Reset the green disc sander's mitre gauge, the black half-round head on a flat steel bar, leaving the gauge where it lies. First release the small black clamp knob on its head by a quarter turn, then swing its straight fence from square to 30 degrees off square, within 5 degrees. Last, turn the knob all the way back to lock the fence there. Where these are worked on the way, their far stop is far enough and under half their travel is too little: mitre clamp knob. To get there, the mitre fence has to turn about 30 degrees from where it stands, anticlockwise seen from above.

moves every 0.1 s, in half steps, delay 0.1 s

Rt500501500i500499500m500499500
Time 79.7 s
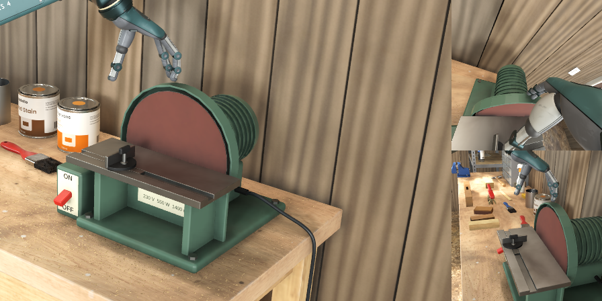C521 R472604603500600500592500539096t515488623i521606624m504606625e376597559

R501500496503504501500t500512501i500488501m500488500
R501498489506512505500t500511501i500486501
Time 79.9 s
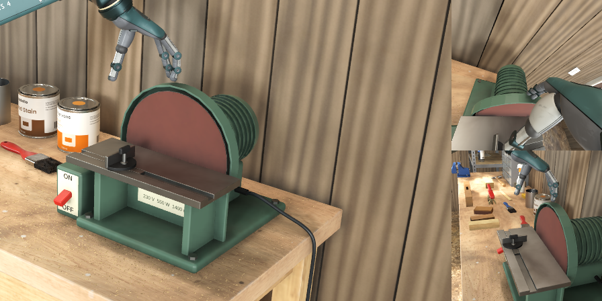C521 R472604603500600500592500539096t515489623i521604625m504605625e376597559

R500498481509520510500t500514501i500487500m500488500
R500498473514528512500t500513500i500488500m500488500
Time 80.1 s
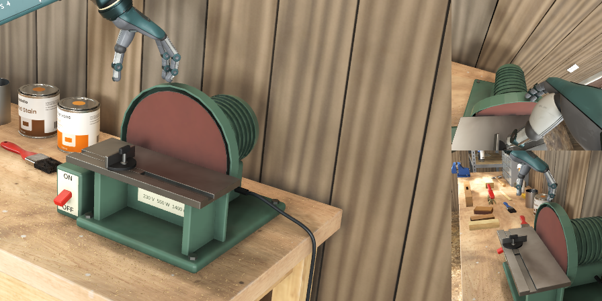C521 R472604602498600502594501534081t515499624i521593625m504596625e376597558

R499504469514532512500t500512500i500488500m500488500
R496508468516534512500t500512500i500488500m500488500
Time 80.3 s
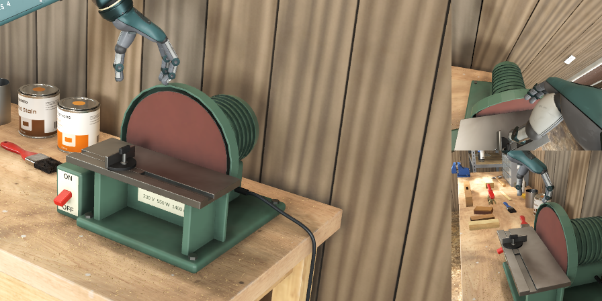C521 R472604599494600508597504524065t515507625i521586625m504588625e376597557

R496516466514534512500t500511500i500488500m500488500
R493524464514534512500t500510500i500495500m500489500
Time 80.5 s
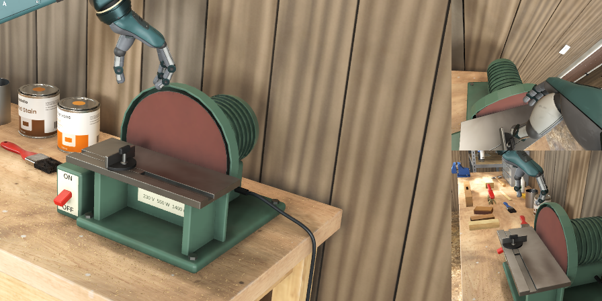C521 R471605597491599514599507512051t515513625i521578625m504581625e374595556

R491532465514534512500t500507500i500495500m500495500
R491540463514534512500t500503500m500496500
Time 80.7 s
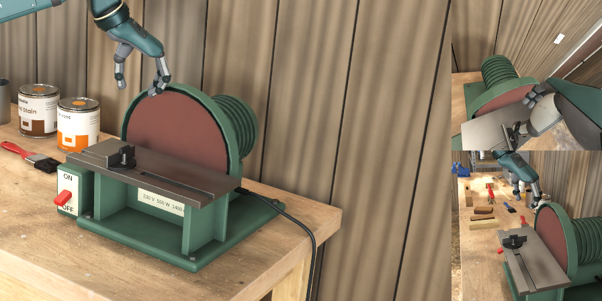C521 R470608593489597521599511501039t515519625i521574625m504574625e372593554

R491550463514534510500t500499500i500499500m500499500
R489558464514534510500t500504499i500496499m500497499
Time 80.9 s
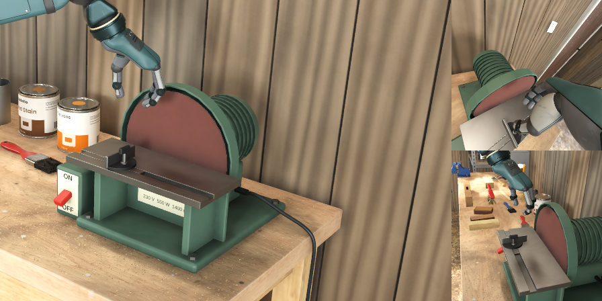C521 R469613590488595527598516489036t515521625i521572625m504573625e368591551

R485558465514532510500t500501500i500499500m500499500
R486554469511530509500t500504500i500497500m500498500
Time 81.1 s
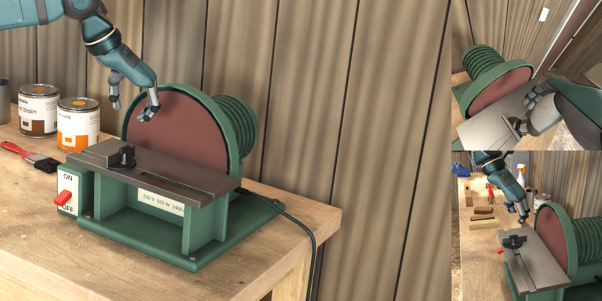C521 R468619587488593534595520478033t515522624i521570625m504571625e364588549

R490546474509522508500t500499500i500501500m500500501
R492534480506516505500t500499500i500501500
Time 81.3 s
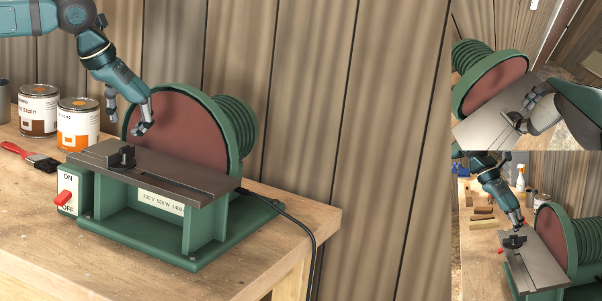C521 R466625584489591539591525468031t515524624i521569625m504571625e359586547

R496522487503510503500t500499500m500501500
hold
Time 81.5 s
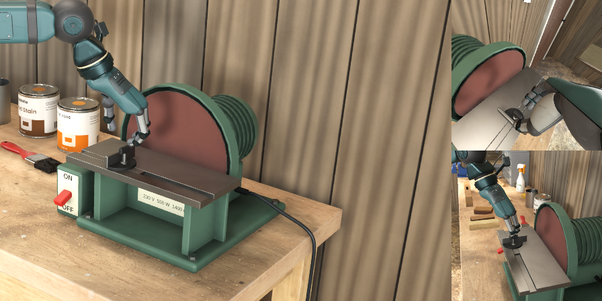C521 R466627583489591541590526465033t515522624i521571625m504571626e359586547

hold
hold
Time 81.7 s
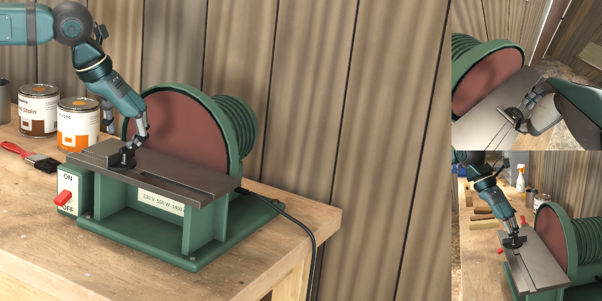C521 R466628582489591541590527465034t515522624i521571625m504571625e358586546

R500500500t500501500m500498500
R502510508t500505500i500496500m500495500
R506522513500498500500m500495500
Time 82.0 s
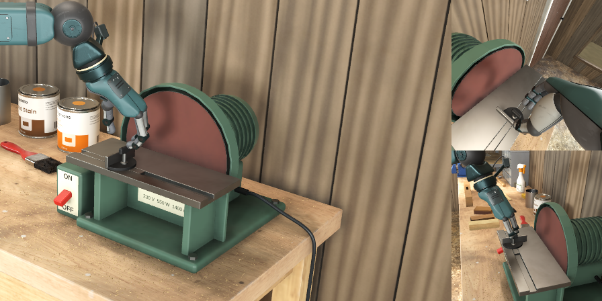C521 R466628582489591541590527465033t515523624i521571625m504571625e358586546

R506528513t500505500i500496500m500495500
R503526510500498500500t500504500i500496500m500495500
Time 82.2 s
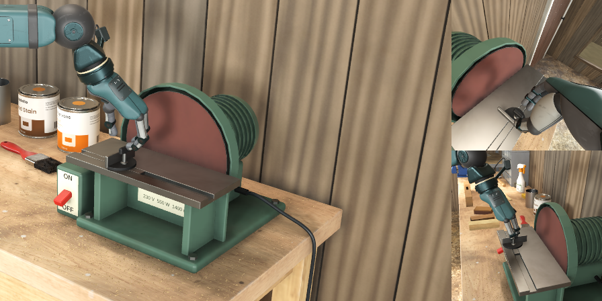C521 R466630583489591541590527465027t515526624i521568625m504567625e359586547

R501520504t500504500i500496500m500495500
R501516502t500504500i500496500m500494500
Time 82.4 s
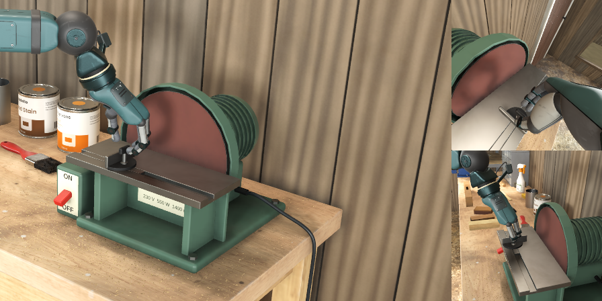C521 R466633584489591541590527466022t515528624i521566625m504565626e359586547

R500510500t500504500i500495500m500494500
R500506500t500504500i500495500m500494500
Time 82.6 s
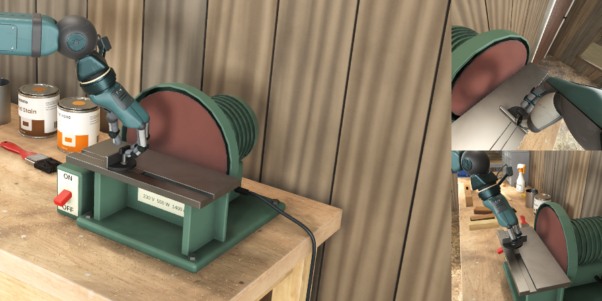C521 R467634585489591541590527466017t515531624i521563625m504561626e359586547

Rt500504500i500495500m500494500
Rt500504500i500495500m500494500
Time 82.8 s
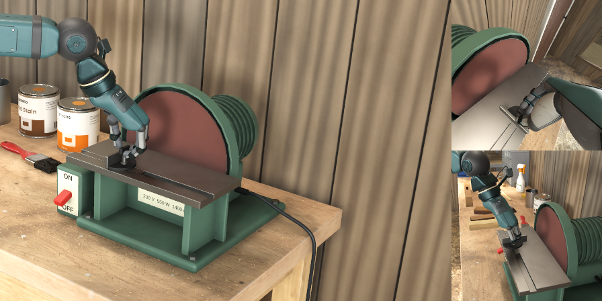C521 R467635585489591541590527466011t515533624i521560625m504557626e359586547

Rt500502500i500495500m500499499
R500500500499498498500t499500500i500495500
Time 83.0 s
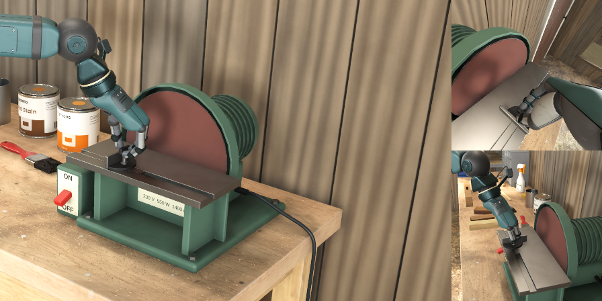C521 R467635585489591541590527466007t516534625i521558626m504555626e359586547

R501500502493486498500t500506498i500497499m500496498
R501500504487474498500t501515495i499493497m500493498
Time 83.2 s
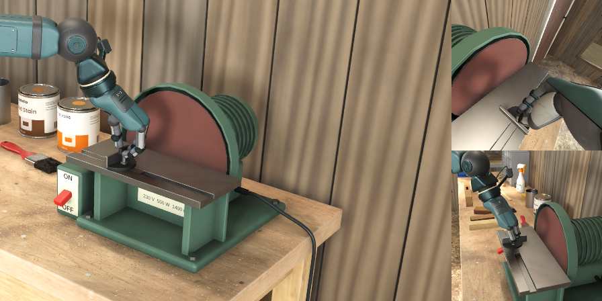C521 R467635585489591541590526466007t515534625i521556626m504555625e359586547

R502500506484466497500t502522492i499488494m500492497
R499500504484466495500t502522491i499487494
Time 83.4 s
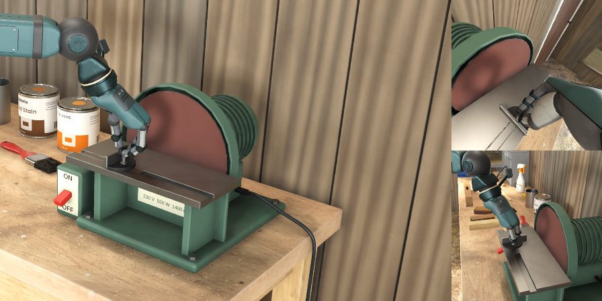C521 R467635585486592536593524473005t516535625i521556626m504553625e360587547

R499498504484466495500t501522491m501494497
R499498504484466495500
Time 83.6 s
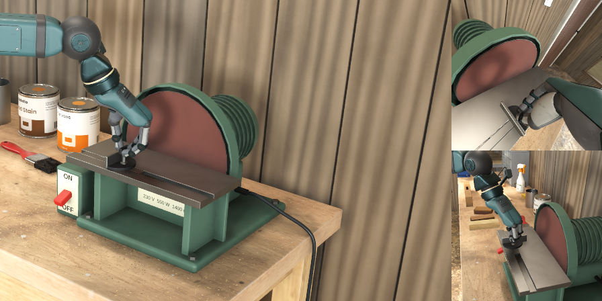C521 R467635585484595526597520486003t516536624i521556625m504552625e361587548

R502498506482466497500t501521492m501493497
R500498506482466497500
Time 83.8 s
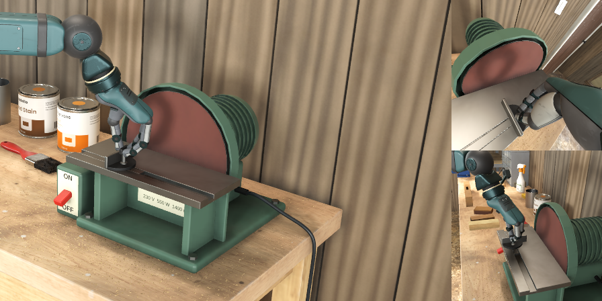C521 R467635585483597518598518497003t516536624i521556625m505553625e362588548

R500500506484466495500
R497500505484466495500
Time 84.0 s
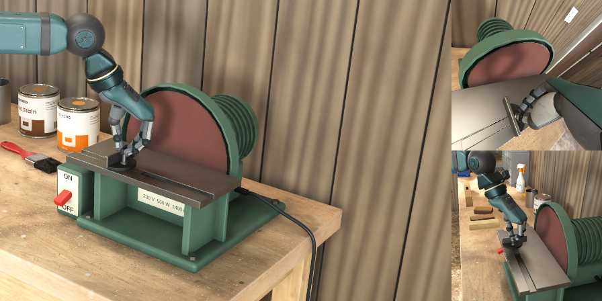C521 R467635585482598512598517505003t516536624i521556625m505553626e363588549

R497500505484464495500
R499500504482464497500
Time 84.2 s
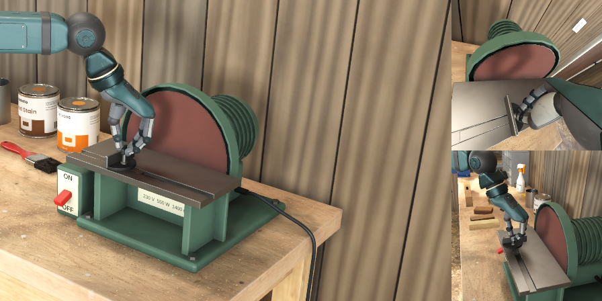C521 R467635585484599503597516519003t516537624i521556625m505553626e363588549

R499500504484466497500
R499500504484466495500
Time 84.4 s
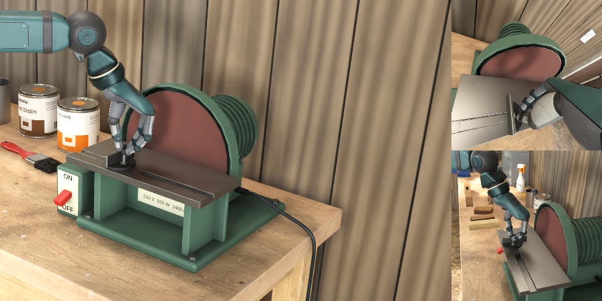C521 R467635585485599496595515528003t516537624i521556625m505553626e364588550

R497500505484466495500
R497500505484466495500
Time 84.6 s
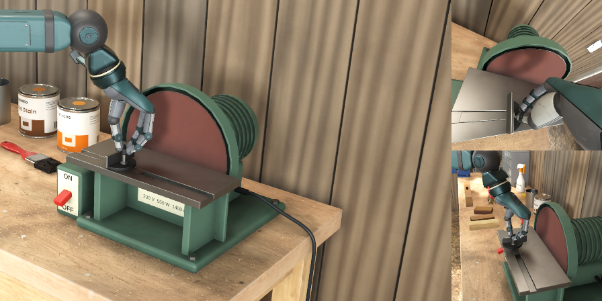C521 R467635586488599489591516538002t516536624i521556625m505552626e364589550

R497502503484466495500
R497502503484466495500
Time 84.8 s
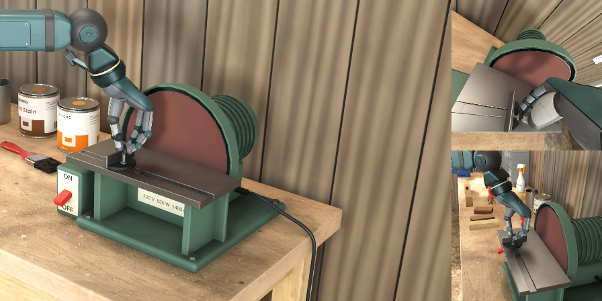C521 R467635586491598482586516548002t516536624i521556625m505552626e364589551

R499502503484466497500t501520492m500492495
R499502503482466497500
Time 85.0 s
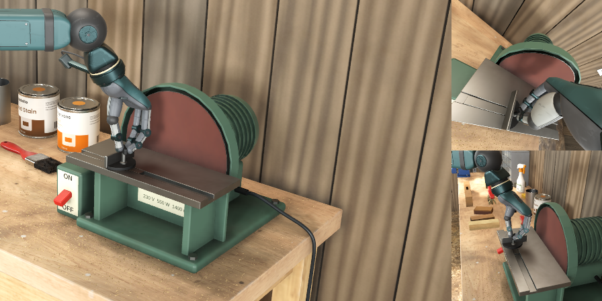C521 R466635586496597476580517557002t516536624i521555625m505552626e364589551

R498502501484464495500
R496502501484464495500
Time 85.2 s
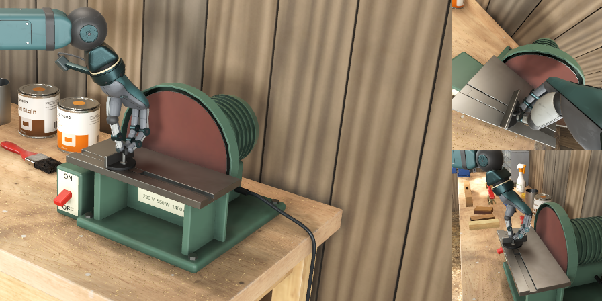C521 R466635586502595469571521568002t516536624i521555625m504551625e364589551

R496502501484466495500
R496502501484466495500
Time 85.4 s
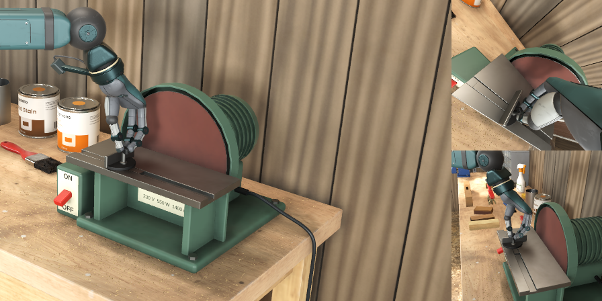C521 R466635586508593464562523575002t516536624i521555625m504551625e364589552

R496502499484466495500
R497502499484466495500
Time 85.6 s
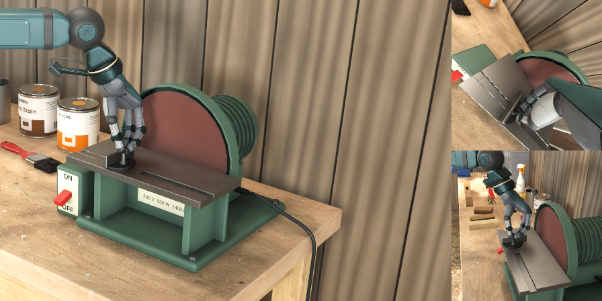C521 R466635587513591461556526579002t516536624i521555625m504551624e363588552

R497502499486472496500
R499502498491482497500t499521492m501495497
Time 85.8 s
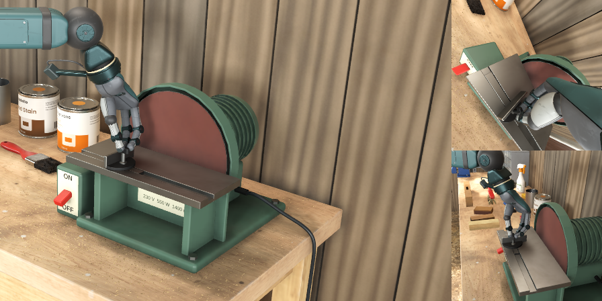C521 R466635587520588458546529584002t517535624i521555625m504551624e363588552

R499502498496490499500
hold
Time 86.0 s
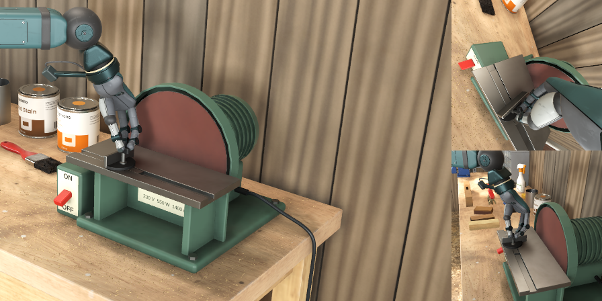C521 R466635587524587457541532586002t517535624i521555625m504550624e362588552

hold
R503496495504510501500t499516494i500492497m500496498
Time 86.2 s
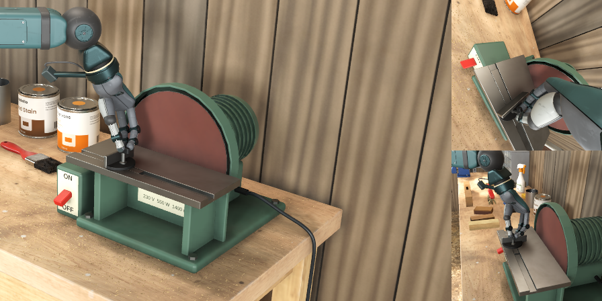C521 R466635587525586456539532586002t517535624i521555625m505550624e362588552

R506492494509520503500t499506498i500497499m500499499
R508486493512528505500t500499500i500501500m500501500
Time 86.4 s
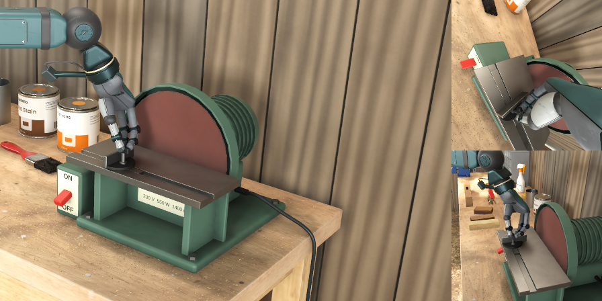C521 R466635587524587457541531586003t517535624i521555625m505551624e362588552

R506480494514532504500t500497500i499503500m500503500
R505484494517534501500t500495500i500505500m500504500
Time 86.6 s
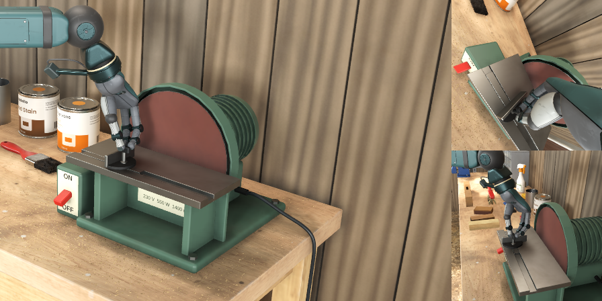C521 R466634587518589458548529583005t517534625i521556625m505552625e363589552

R501494497520534496500t499487500i500514501m500512500
R501498502521532493500t499490500m500513501
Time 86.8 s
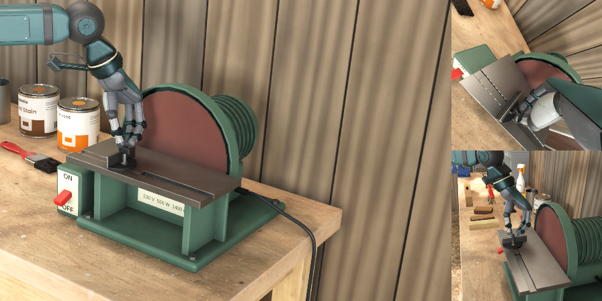C521 R467632586512592463560523576011t516531625i521559625m505555624e363588551

R497498505523530493500i500509500m500514501
R498498507523530495500m499509501
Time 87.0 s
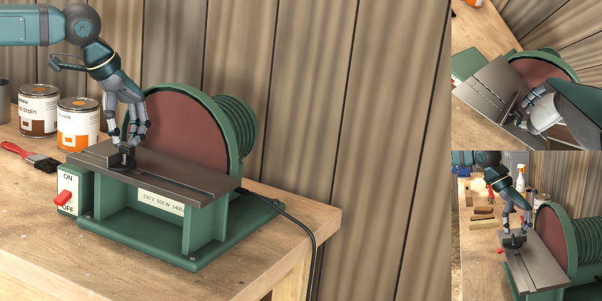C521 R467632587510595469569515570028t516523625i521569626m505565625e360587550

R498498507523530495500
R496500508525530494500
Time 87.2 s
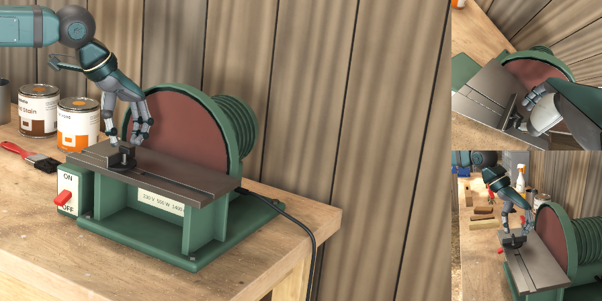C521 R466632587510596474575510565032t516523624i521570625m505570625e359586550

R496500508525530494500
R496498508527528494500
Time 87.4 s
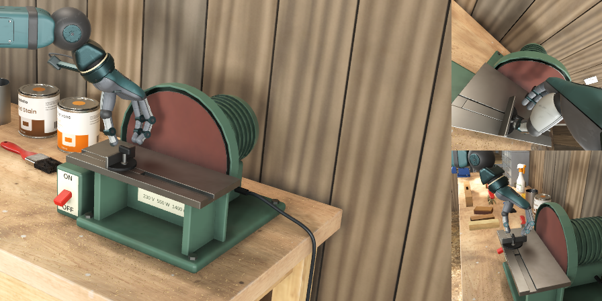C521 R466632588509598482582503557034t516522624i521571625m504571625e356585549

R498498507527528494500
R497500505528528495500
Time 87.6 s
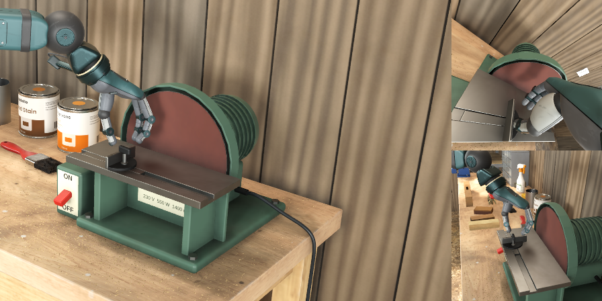C521 R466632590510599490588496548034t516522624i521571625m504571625e354584548

R497500503526526496500
R498500501522520495500
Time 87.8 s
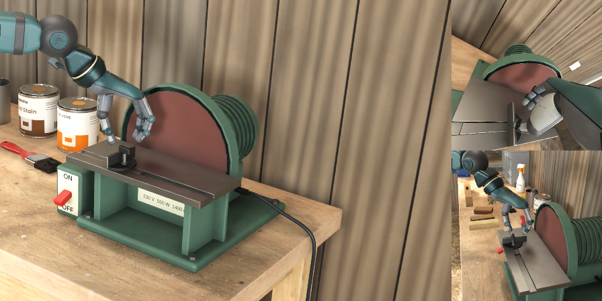C521 R465632590511599499592490538034t516522624i521571625m504571625e351584547

R499500498516514497500
R499500498508508500500
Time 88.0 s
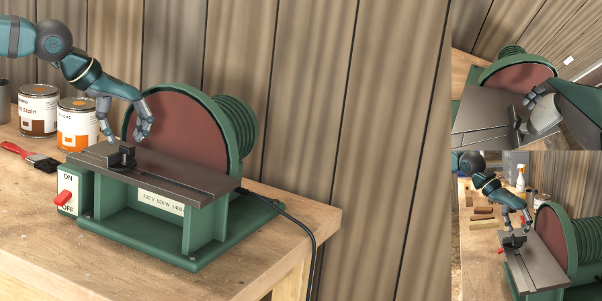C521 R465632591513599508595485529034t516522624i521571625m504571625e348583546

hold
R500500500
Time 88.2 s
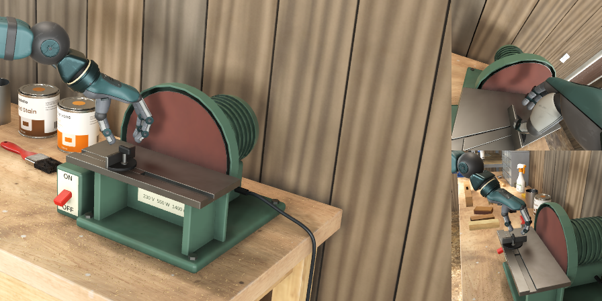C521 R465632591513599510595485526034t516522624i521571625m504571625e348583546

hold
R502502499
R502512499
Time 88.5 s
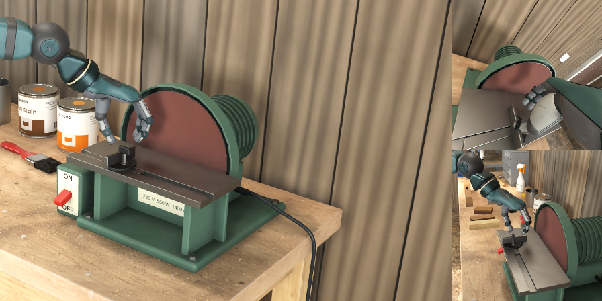C521 R465632591513599510595485526034t516522624i521571625m504571625e348583546

R502522499502502499500
R502530499
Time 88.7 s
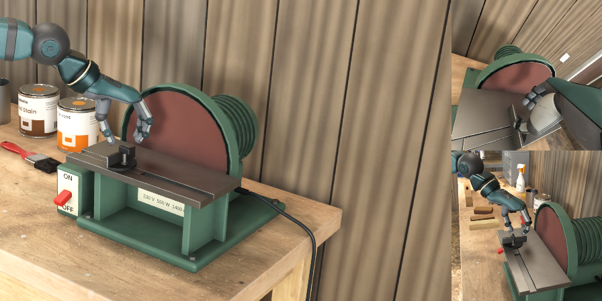C521 R465633591513599510595485526034t516522624i521571625m504571625e348583546

R502528499
R500522500
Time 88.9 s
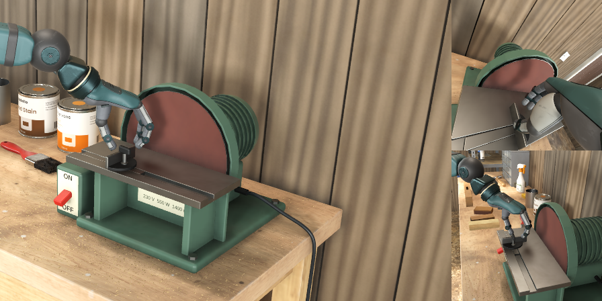C521 R466636591513599510596484525034t516522624i521571625m504571625e349583546

R500516500498498501500
R498508501489488497500
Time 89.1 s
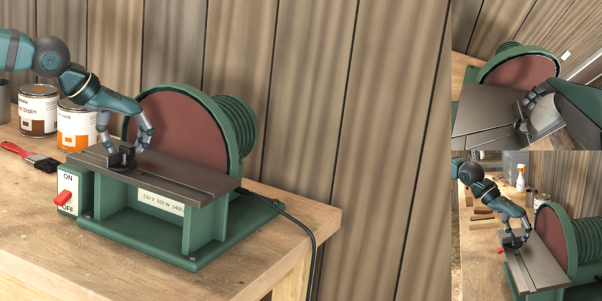C521 R466638591513599510596484525034t516522624i521571625m504571625e349583546

R498502501479478494500
R498500501474472491500
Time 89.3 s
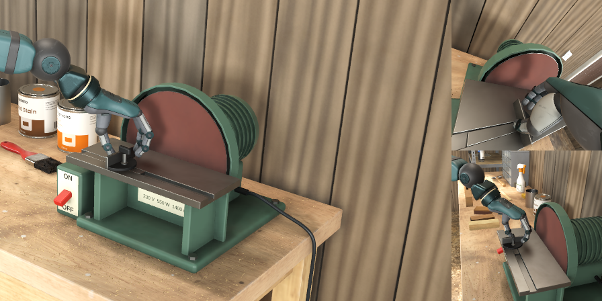C521 R466639591514599508595485529034t516522624i521571625m504571625e349583546

R497500503474472491500
R495502504474472491500
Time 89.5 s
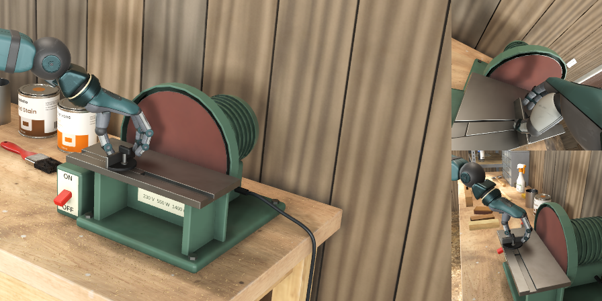C521 R466639590516599500591485539034t516522624i521571625m504571625e349583546

R495502504474470491500t499500500
R494500506474470491500
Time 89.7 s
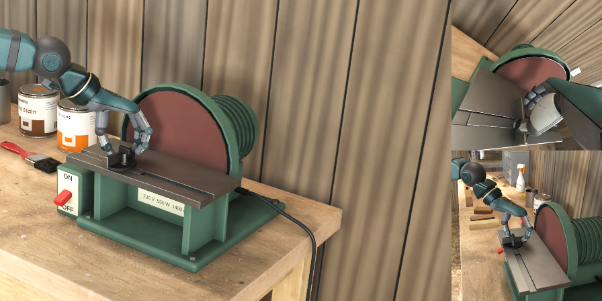C521 R465639590520598493586486549034t516522625i521571625m504571625e349583546

R492502507476470491500t497500500
R492502507476470491500
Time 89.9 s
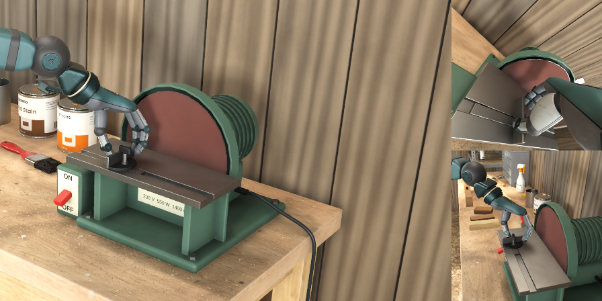C521 R465639591525596485578489562035t518522625i520572625m504571625e349583546

R491502505474470491500t496501500
R492502507474470491500t495501500i501498501
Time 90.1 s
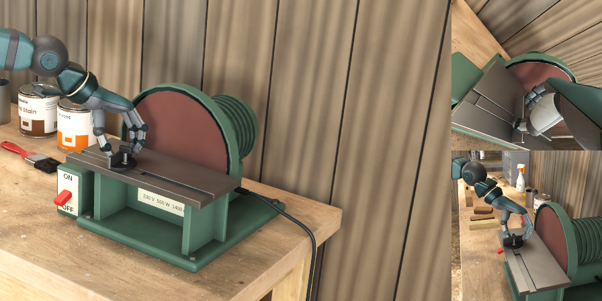C521 R464640591529594481573491568035t517522625i520573625m504571625e348583546

R492502507476470491500
R493502504479476492500t495501499i502497500
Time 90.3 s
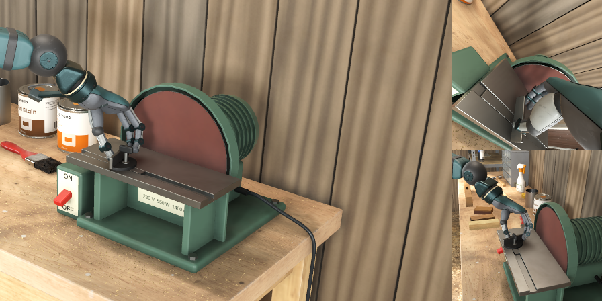C521 R464639591536590475563496578035t517521625i520572626m504571625e348583547

R495504504483480493500t495502499
R497504503488488495500
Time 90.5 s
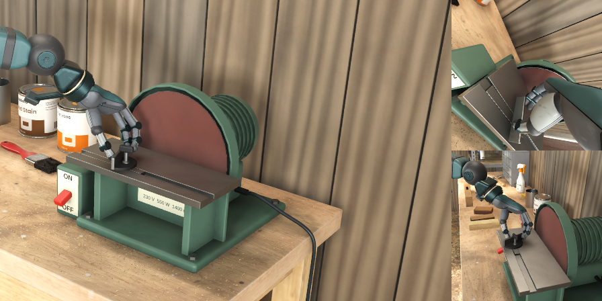C521 R463639591540587473557499582036t516521625i521572626m504571625e347583546

R499504503496494499500t496503499
R501500502506508505500
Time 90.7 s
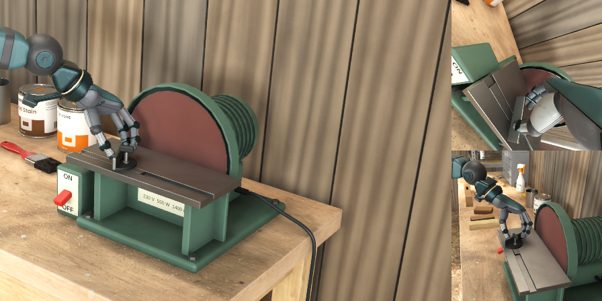C521 R463639591543585471553501585035t516521625i521571626m504571625e347583546

R502496499515518508500t496504499
R502484499513516507500
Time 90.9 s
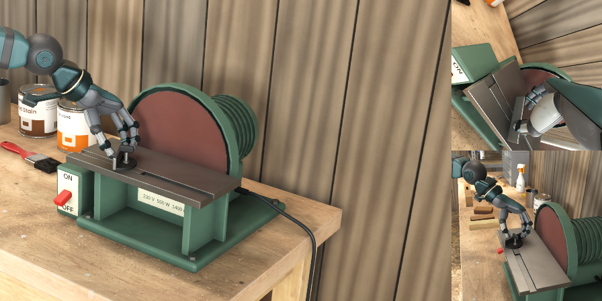C521 R463639591541587472556500583035t514521624i522571626m504571625e347583546

R502472499
R504468499492494507500t499503500
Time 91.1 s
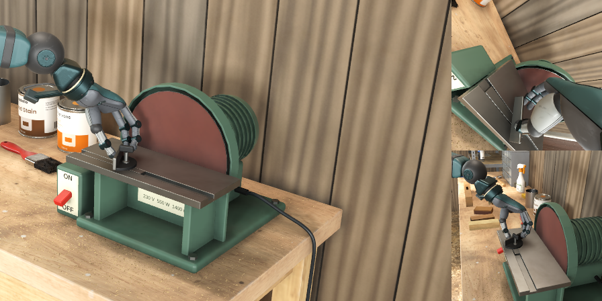C521 R463638591538589474560498580033t513522624i522570626m504571625e347583546

R507472496479484513500t502500500i499501500
R513478494471478515500t503498501
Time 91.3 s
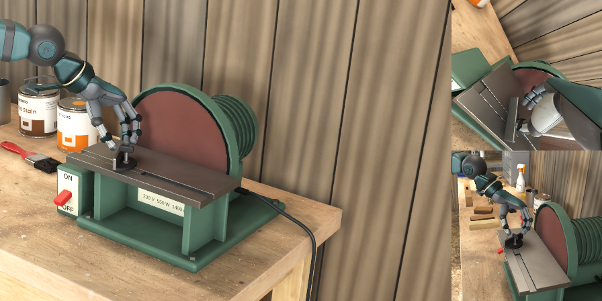C521 R463634591537589473559500581031t512524624i522570626m504571625e348583547

R513484489471476515500
R513490488474476517500
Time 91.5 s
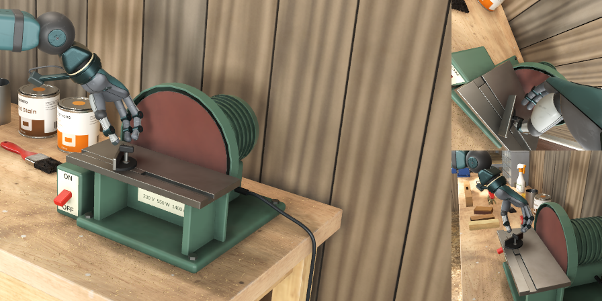C521 R464632591534588467552512584032t513524624i522571626m504571625e352584548

R513494488476478518500t501500500
R510498491481480514500
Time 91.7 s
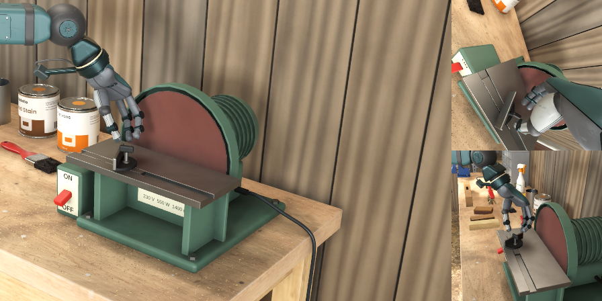C521 R465631589533586461544523587034t514522625i521571626m504571625e357586550

R505500494487486511500
R499500498493492504500
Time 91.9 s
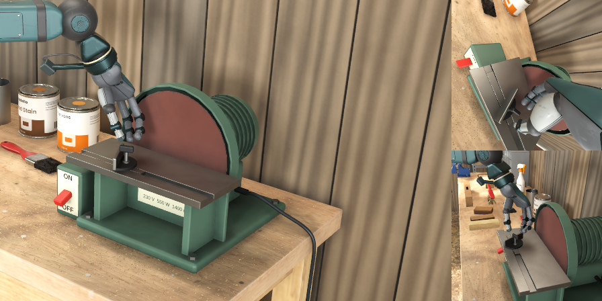C521 R467630588531585457536532588033t515523625i521571626m504571625e362588552

hold
hold
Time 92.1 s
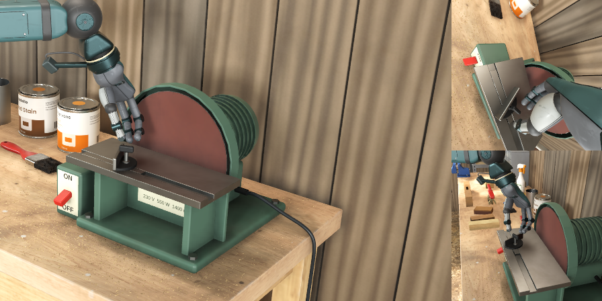C521 R467630588530584456532535588033t515523624i521571626m504571625e363589553

hold
R502508499501502502500t500505500i500494500m500495500
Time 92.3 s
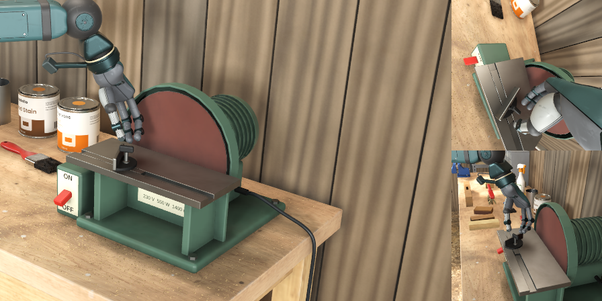C521 R467630588531584456532535588033t515523624i521571626m504571625e363589553

R502514499
R502518499500502500500t500505500i500494500m500494500
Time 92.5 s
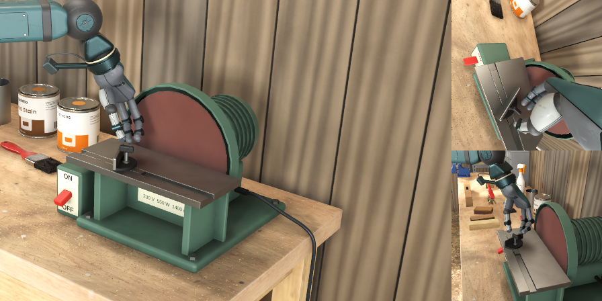C521 R467632588530584455533535588026t515526625i521567626m504568626e363589553

R502516499t500505500i500494500m500494500
R500514500t500505500i500494500m500494500
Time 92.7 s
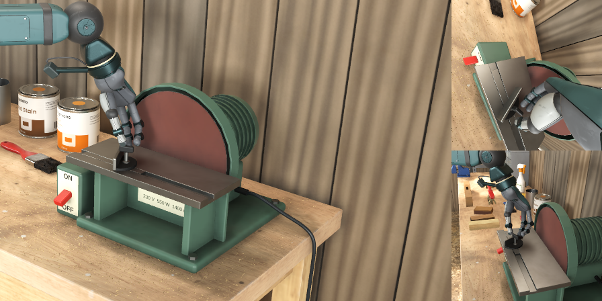C521 R467633588530584455533535588022t515528624i521564626m504566626e363589553

R500512500t500504500i500494500m500494500
Rt500505500i500494500m500494500
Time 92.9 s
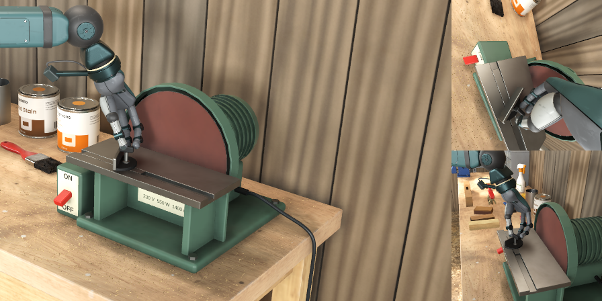C521 R467635588530584455533535588015t515531625i521561626m504562626e363589552

R500502500t500505500i500494500m500494500
Rt500505500i500493500m500499500
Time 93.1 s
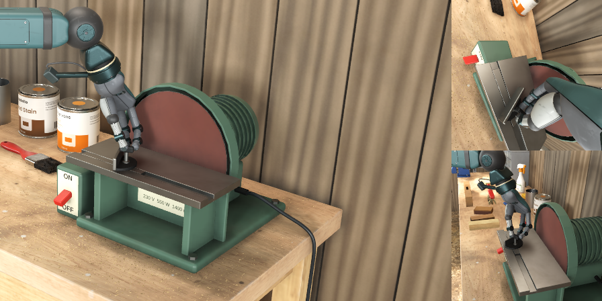C521 R467635588530584455533535588009t515533625i521557626m504558626e363588552

Rt500503499i500496499m500498499
Rt501511496i499492496m500496497
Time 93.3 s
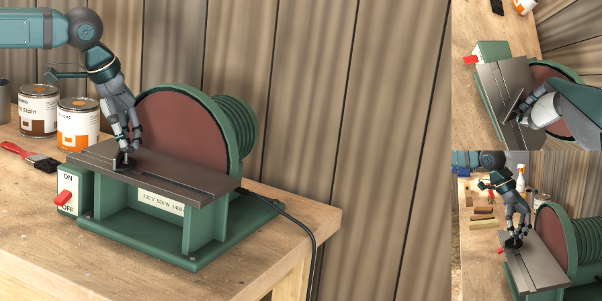C521 R467635588530584456533535588007t515534625i522555627m504558626e363588552

R500502500503502501500t502519493i498488494m501493497
R502500499507514502500t502522492i498487494
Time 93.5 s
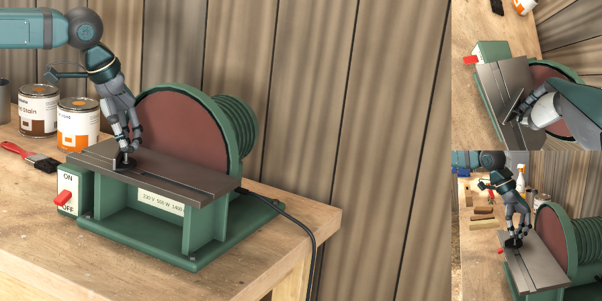C521 R467635588529585456534534588005t515535624i521555625m504556625e363589552

R502498499512526505500t503521492i499486494m501493497
R504498499514534506500m500493497
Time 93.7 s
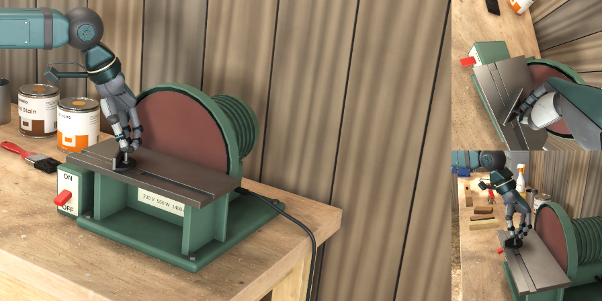C521 R467635588526586456538532587005t514536624i520554625m505556625e363589552

R505498496517536507500
R505498496516536505500
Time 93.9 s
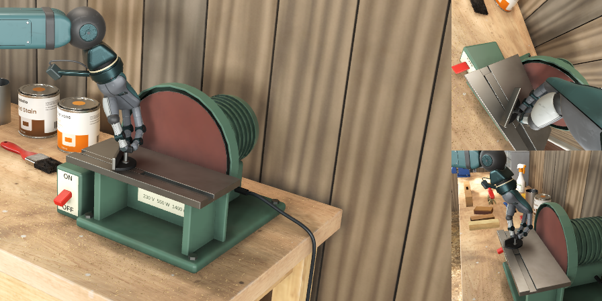C521 R467635588519589459548529583004t515536624i521554625m504556625e364589552

R505500496516534505500
R505500496516534505500
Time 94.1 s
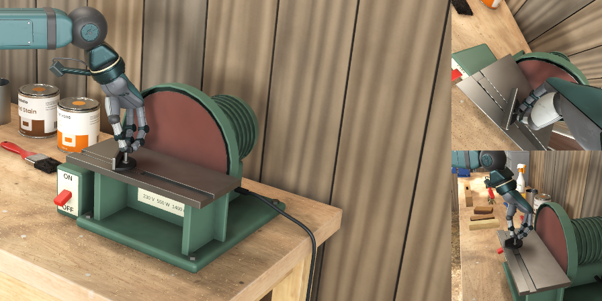C521 R467635588510592463560524576004t515536624i521554625m504556625e365589552

R505500496516534505500
R503500497517534507500
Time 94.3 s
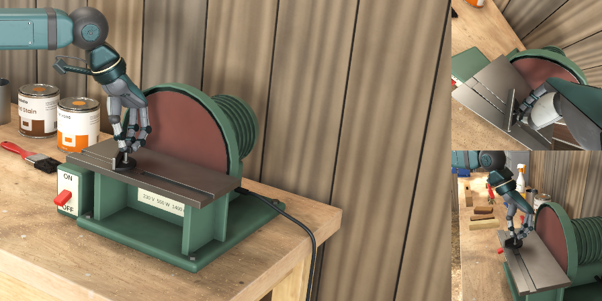C521 R467635588506594466566522572003t515536624i521554625m504556625e365589552

R503500497517536507500
R503500497516536505500
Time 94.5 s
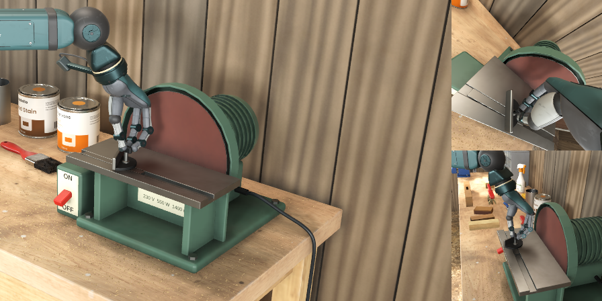C521 R467635587499596471574519564003t515536624i521554625m504555625e365590552

R503500497516534505500
R503502497516534505500
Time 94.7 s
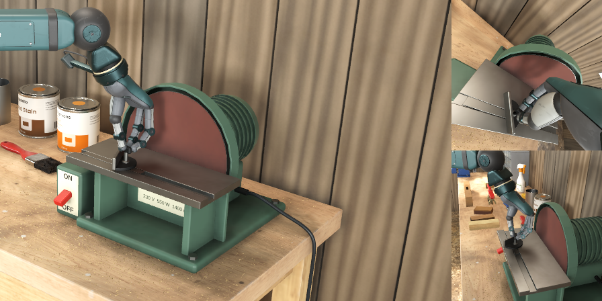C521 R468635587493598479583517553003t515536624i521554625m504555624e366590551

R503502497516534505500
R503502495516534505500
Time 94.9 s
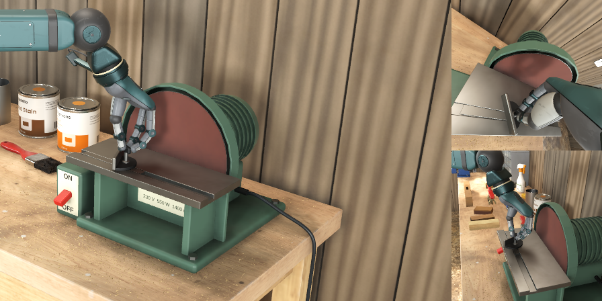C521 R468635587490598484588516546003t515536624i521553625m504555624e366590551

R503502497516534505500
R501502497516534505500i499488495m500495499
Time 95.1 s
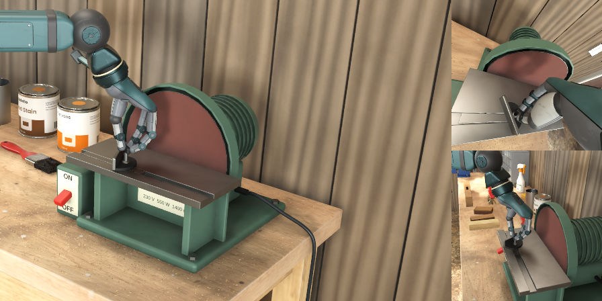C521 R468635587487599491592515535003t516536624i521553625m504555624e365589551

R501502497516536505500
R501502497516536505500
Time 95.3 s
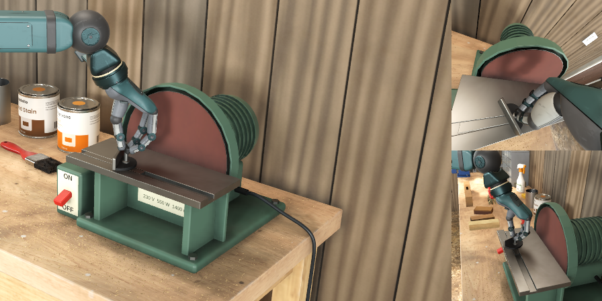C521 R468635587484599499596515525003t516536624i521553625m504555624e365589550

R501502497516534505500
R501502497516534505500
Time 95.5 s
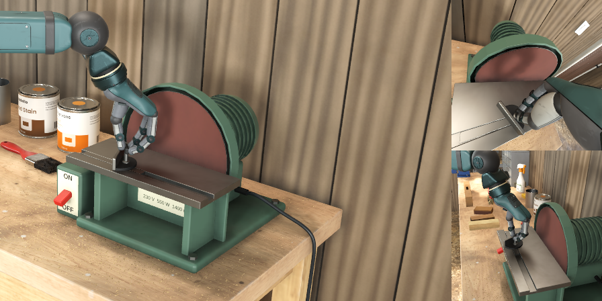C521 R468635587483598507598516514003t515536624i521553625m504555625e365589550

R501502497516536505500
R499502496516536505500
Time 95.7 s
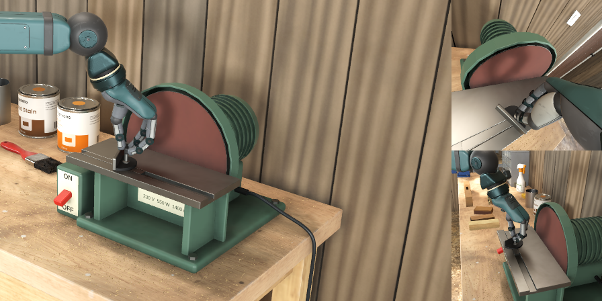C521 R468635586482597515598517502003t515536624i521553625m504555625e364588549

R499502496516534505500
R499504498516534505500
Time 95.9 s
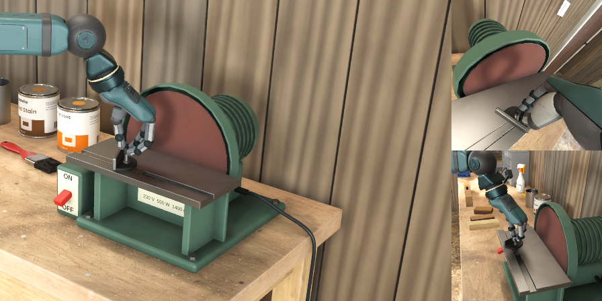C521 R468635586483596523598519491003t516536624i521553625m504555625e363588549

R499504498516534505500
R499504498514528504500
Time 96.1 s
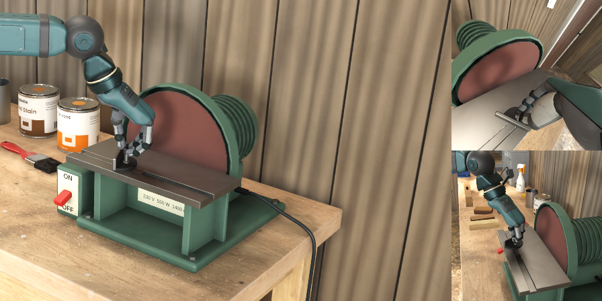C521 R468635586485594530596522481003t515535624i521552625m504556625e362588548

R498504501509520503500
Ri499491496
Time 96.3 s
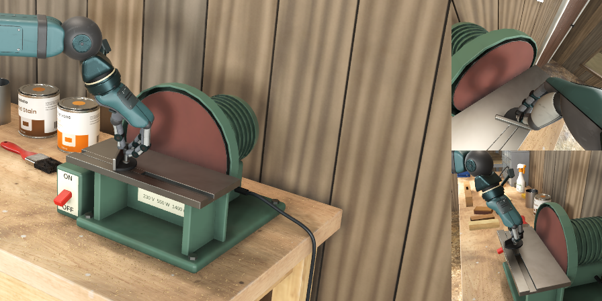C521 R468635586487592536593524473004t514535624i521552625m504556625e362587548

hold
hold
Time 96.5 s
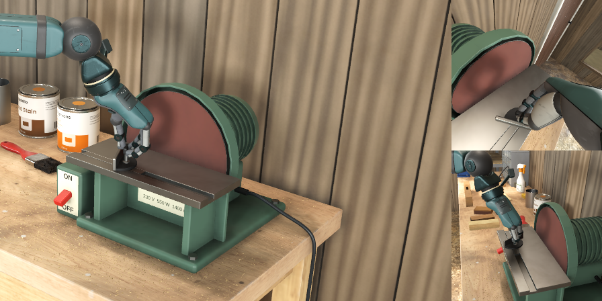C521 R468635586487592537592525471004t513535624i521552625m504557625e361587548

R499502503498496501500t502511497i500496499m500496499
R499500504496490499500t501500500i501500500m500499500
R499498504496488499500t500498500i500502500m500502500
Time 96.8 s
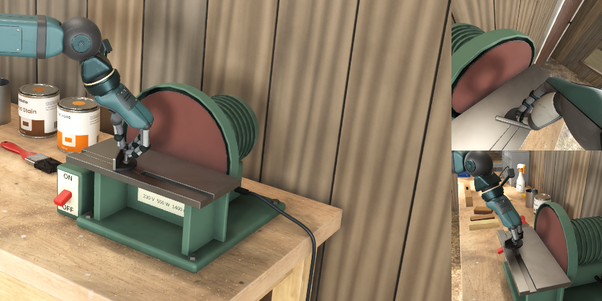C521 R468635586487592537593525472004t513535624i521552625m504557625e361587548

R499492504496490499500t500496500i500504500m500504500
R496478501499494496500t500491500i500516501m500509500
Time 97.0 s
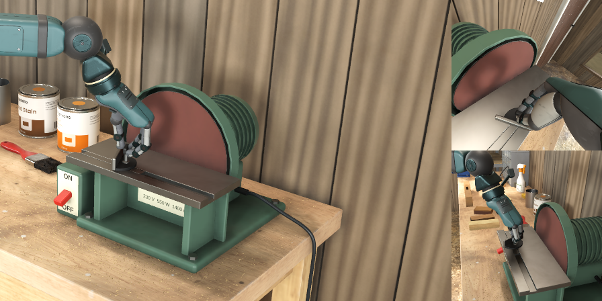C521 R468635586486593534594524475007t514533625i522553625m504557625e362587548

R493462498501498496500t501480500i500520500m500521500
R482440495503502491500t501471500i500533500m500526500
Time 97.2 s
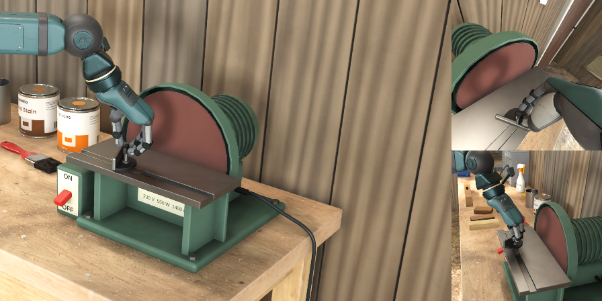C521 R468633586486593533595523477015t513530625i521558625m504561625e361587548

R470422491506504486500t502469500i500536500m501530501
R453418483509506481500t501476499m501529500
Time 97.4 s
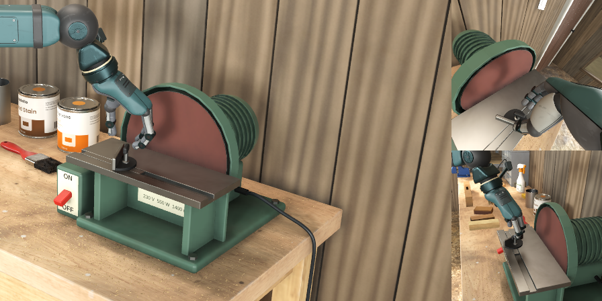C521 R466626585490593535595519477058t514509625i521582626m504582626e356585546

R439426479510506478500t501484497
R428438477510506478500i500506498
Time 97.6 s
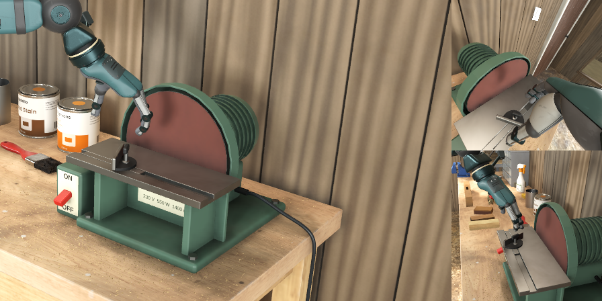C521 R462619584496593537596514475088t515495625i522600626m504596627e352584545

R423448474510506478500t500497499m500503499
R434464477509506482500
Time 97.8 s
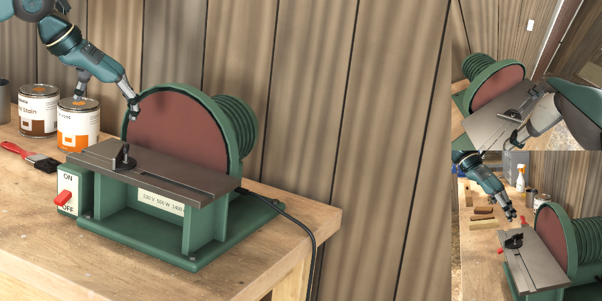C521 R455612582504591541596507474096t516489623i522603625m504605626e340581542

R450478482508504487500
R474492491504502492500
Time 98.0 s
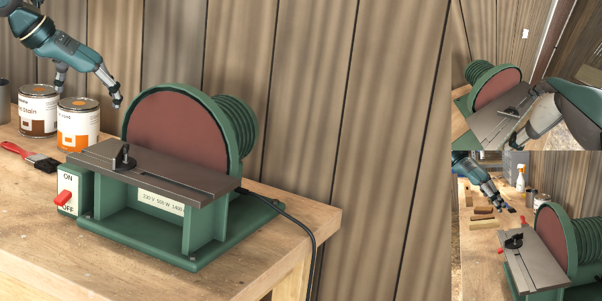C521 R448608579512589544596501472096t515488623i521603625m504606625e330581539

hold
R500500500
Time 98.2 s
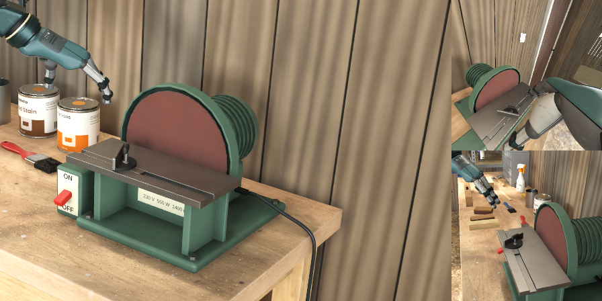C521 R445607578515588545596498471096t515488623i521603625m504606625e324581538

hold
hold
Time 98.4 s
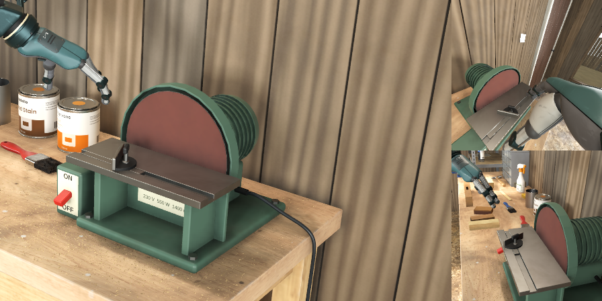C521 R445607578515588545596498471096t515488623i521603625m504606625e324581538

hold
hold
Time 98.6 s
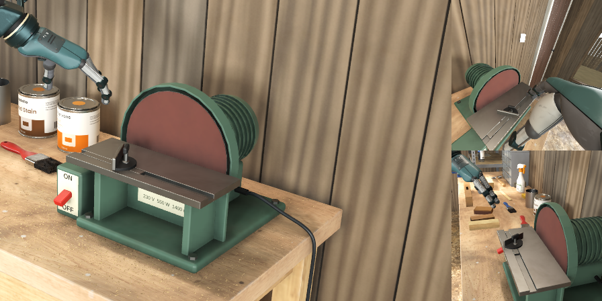C521 R445607578515588545596498471096t515488623i521603625m504606625e324581538

hold
hold
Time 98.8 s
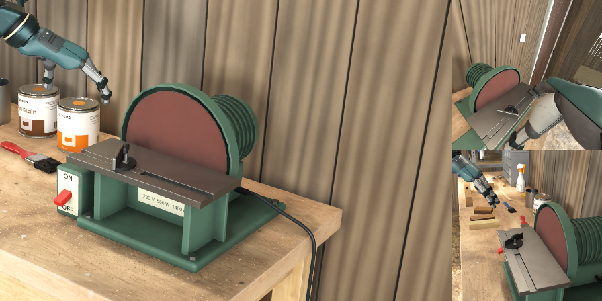C521 R445607578515588545596499471096t515488623i521603625m504606625e324581538

hold
hold
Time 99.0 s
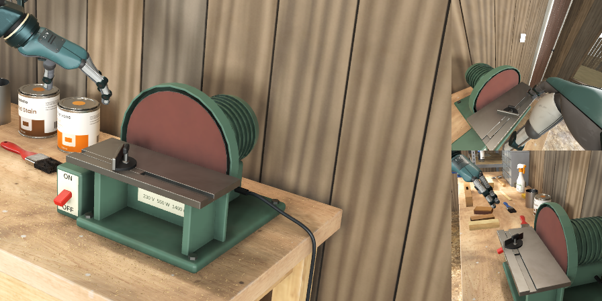C521 R445607578515588545596499471096t515488623i521603625m504606625e324581538

hold
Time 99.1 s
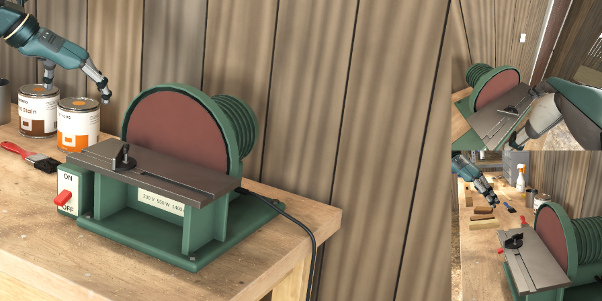C521 R445607578515588545596499471096t515488623i521603625m504606625e324581538

hold
hold
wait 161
done
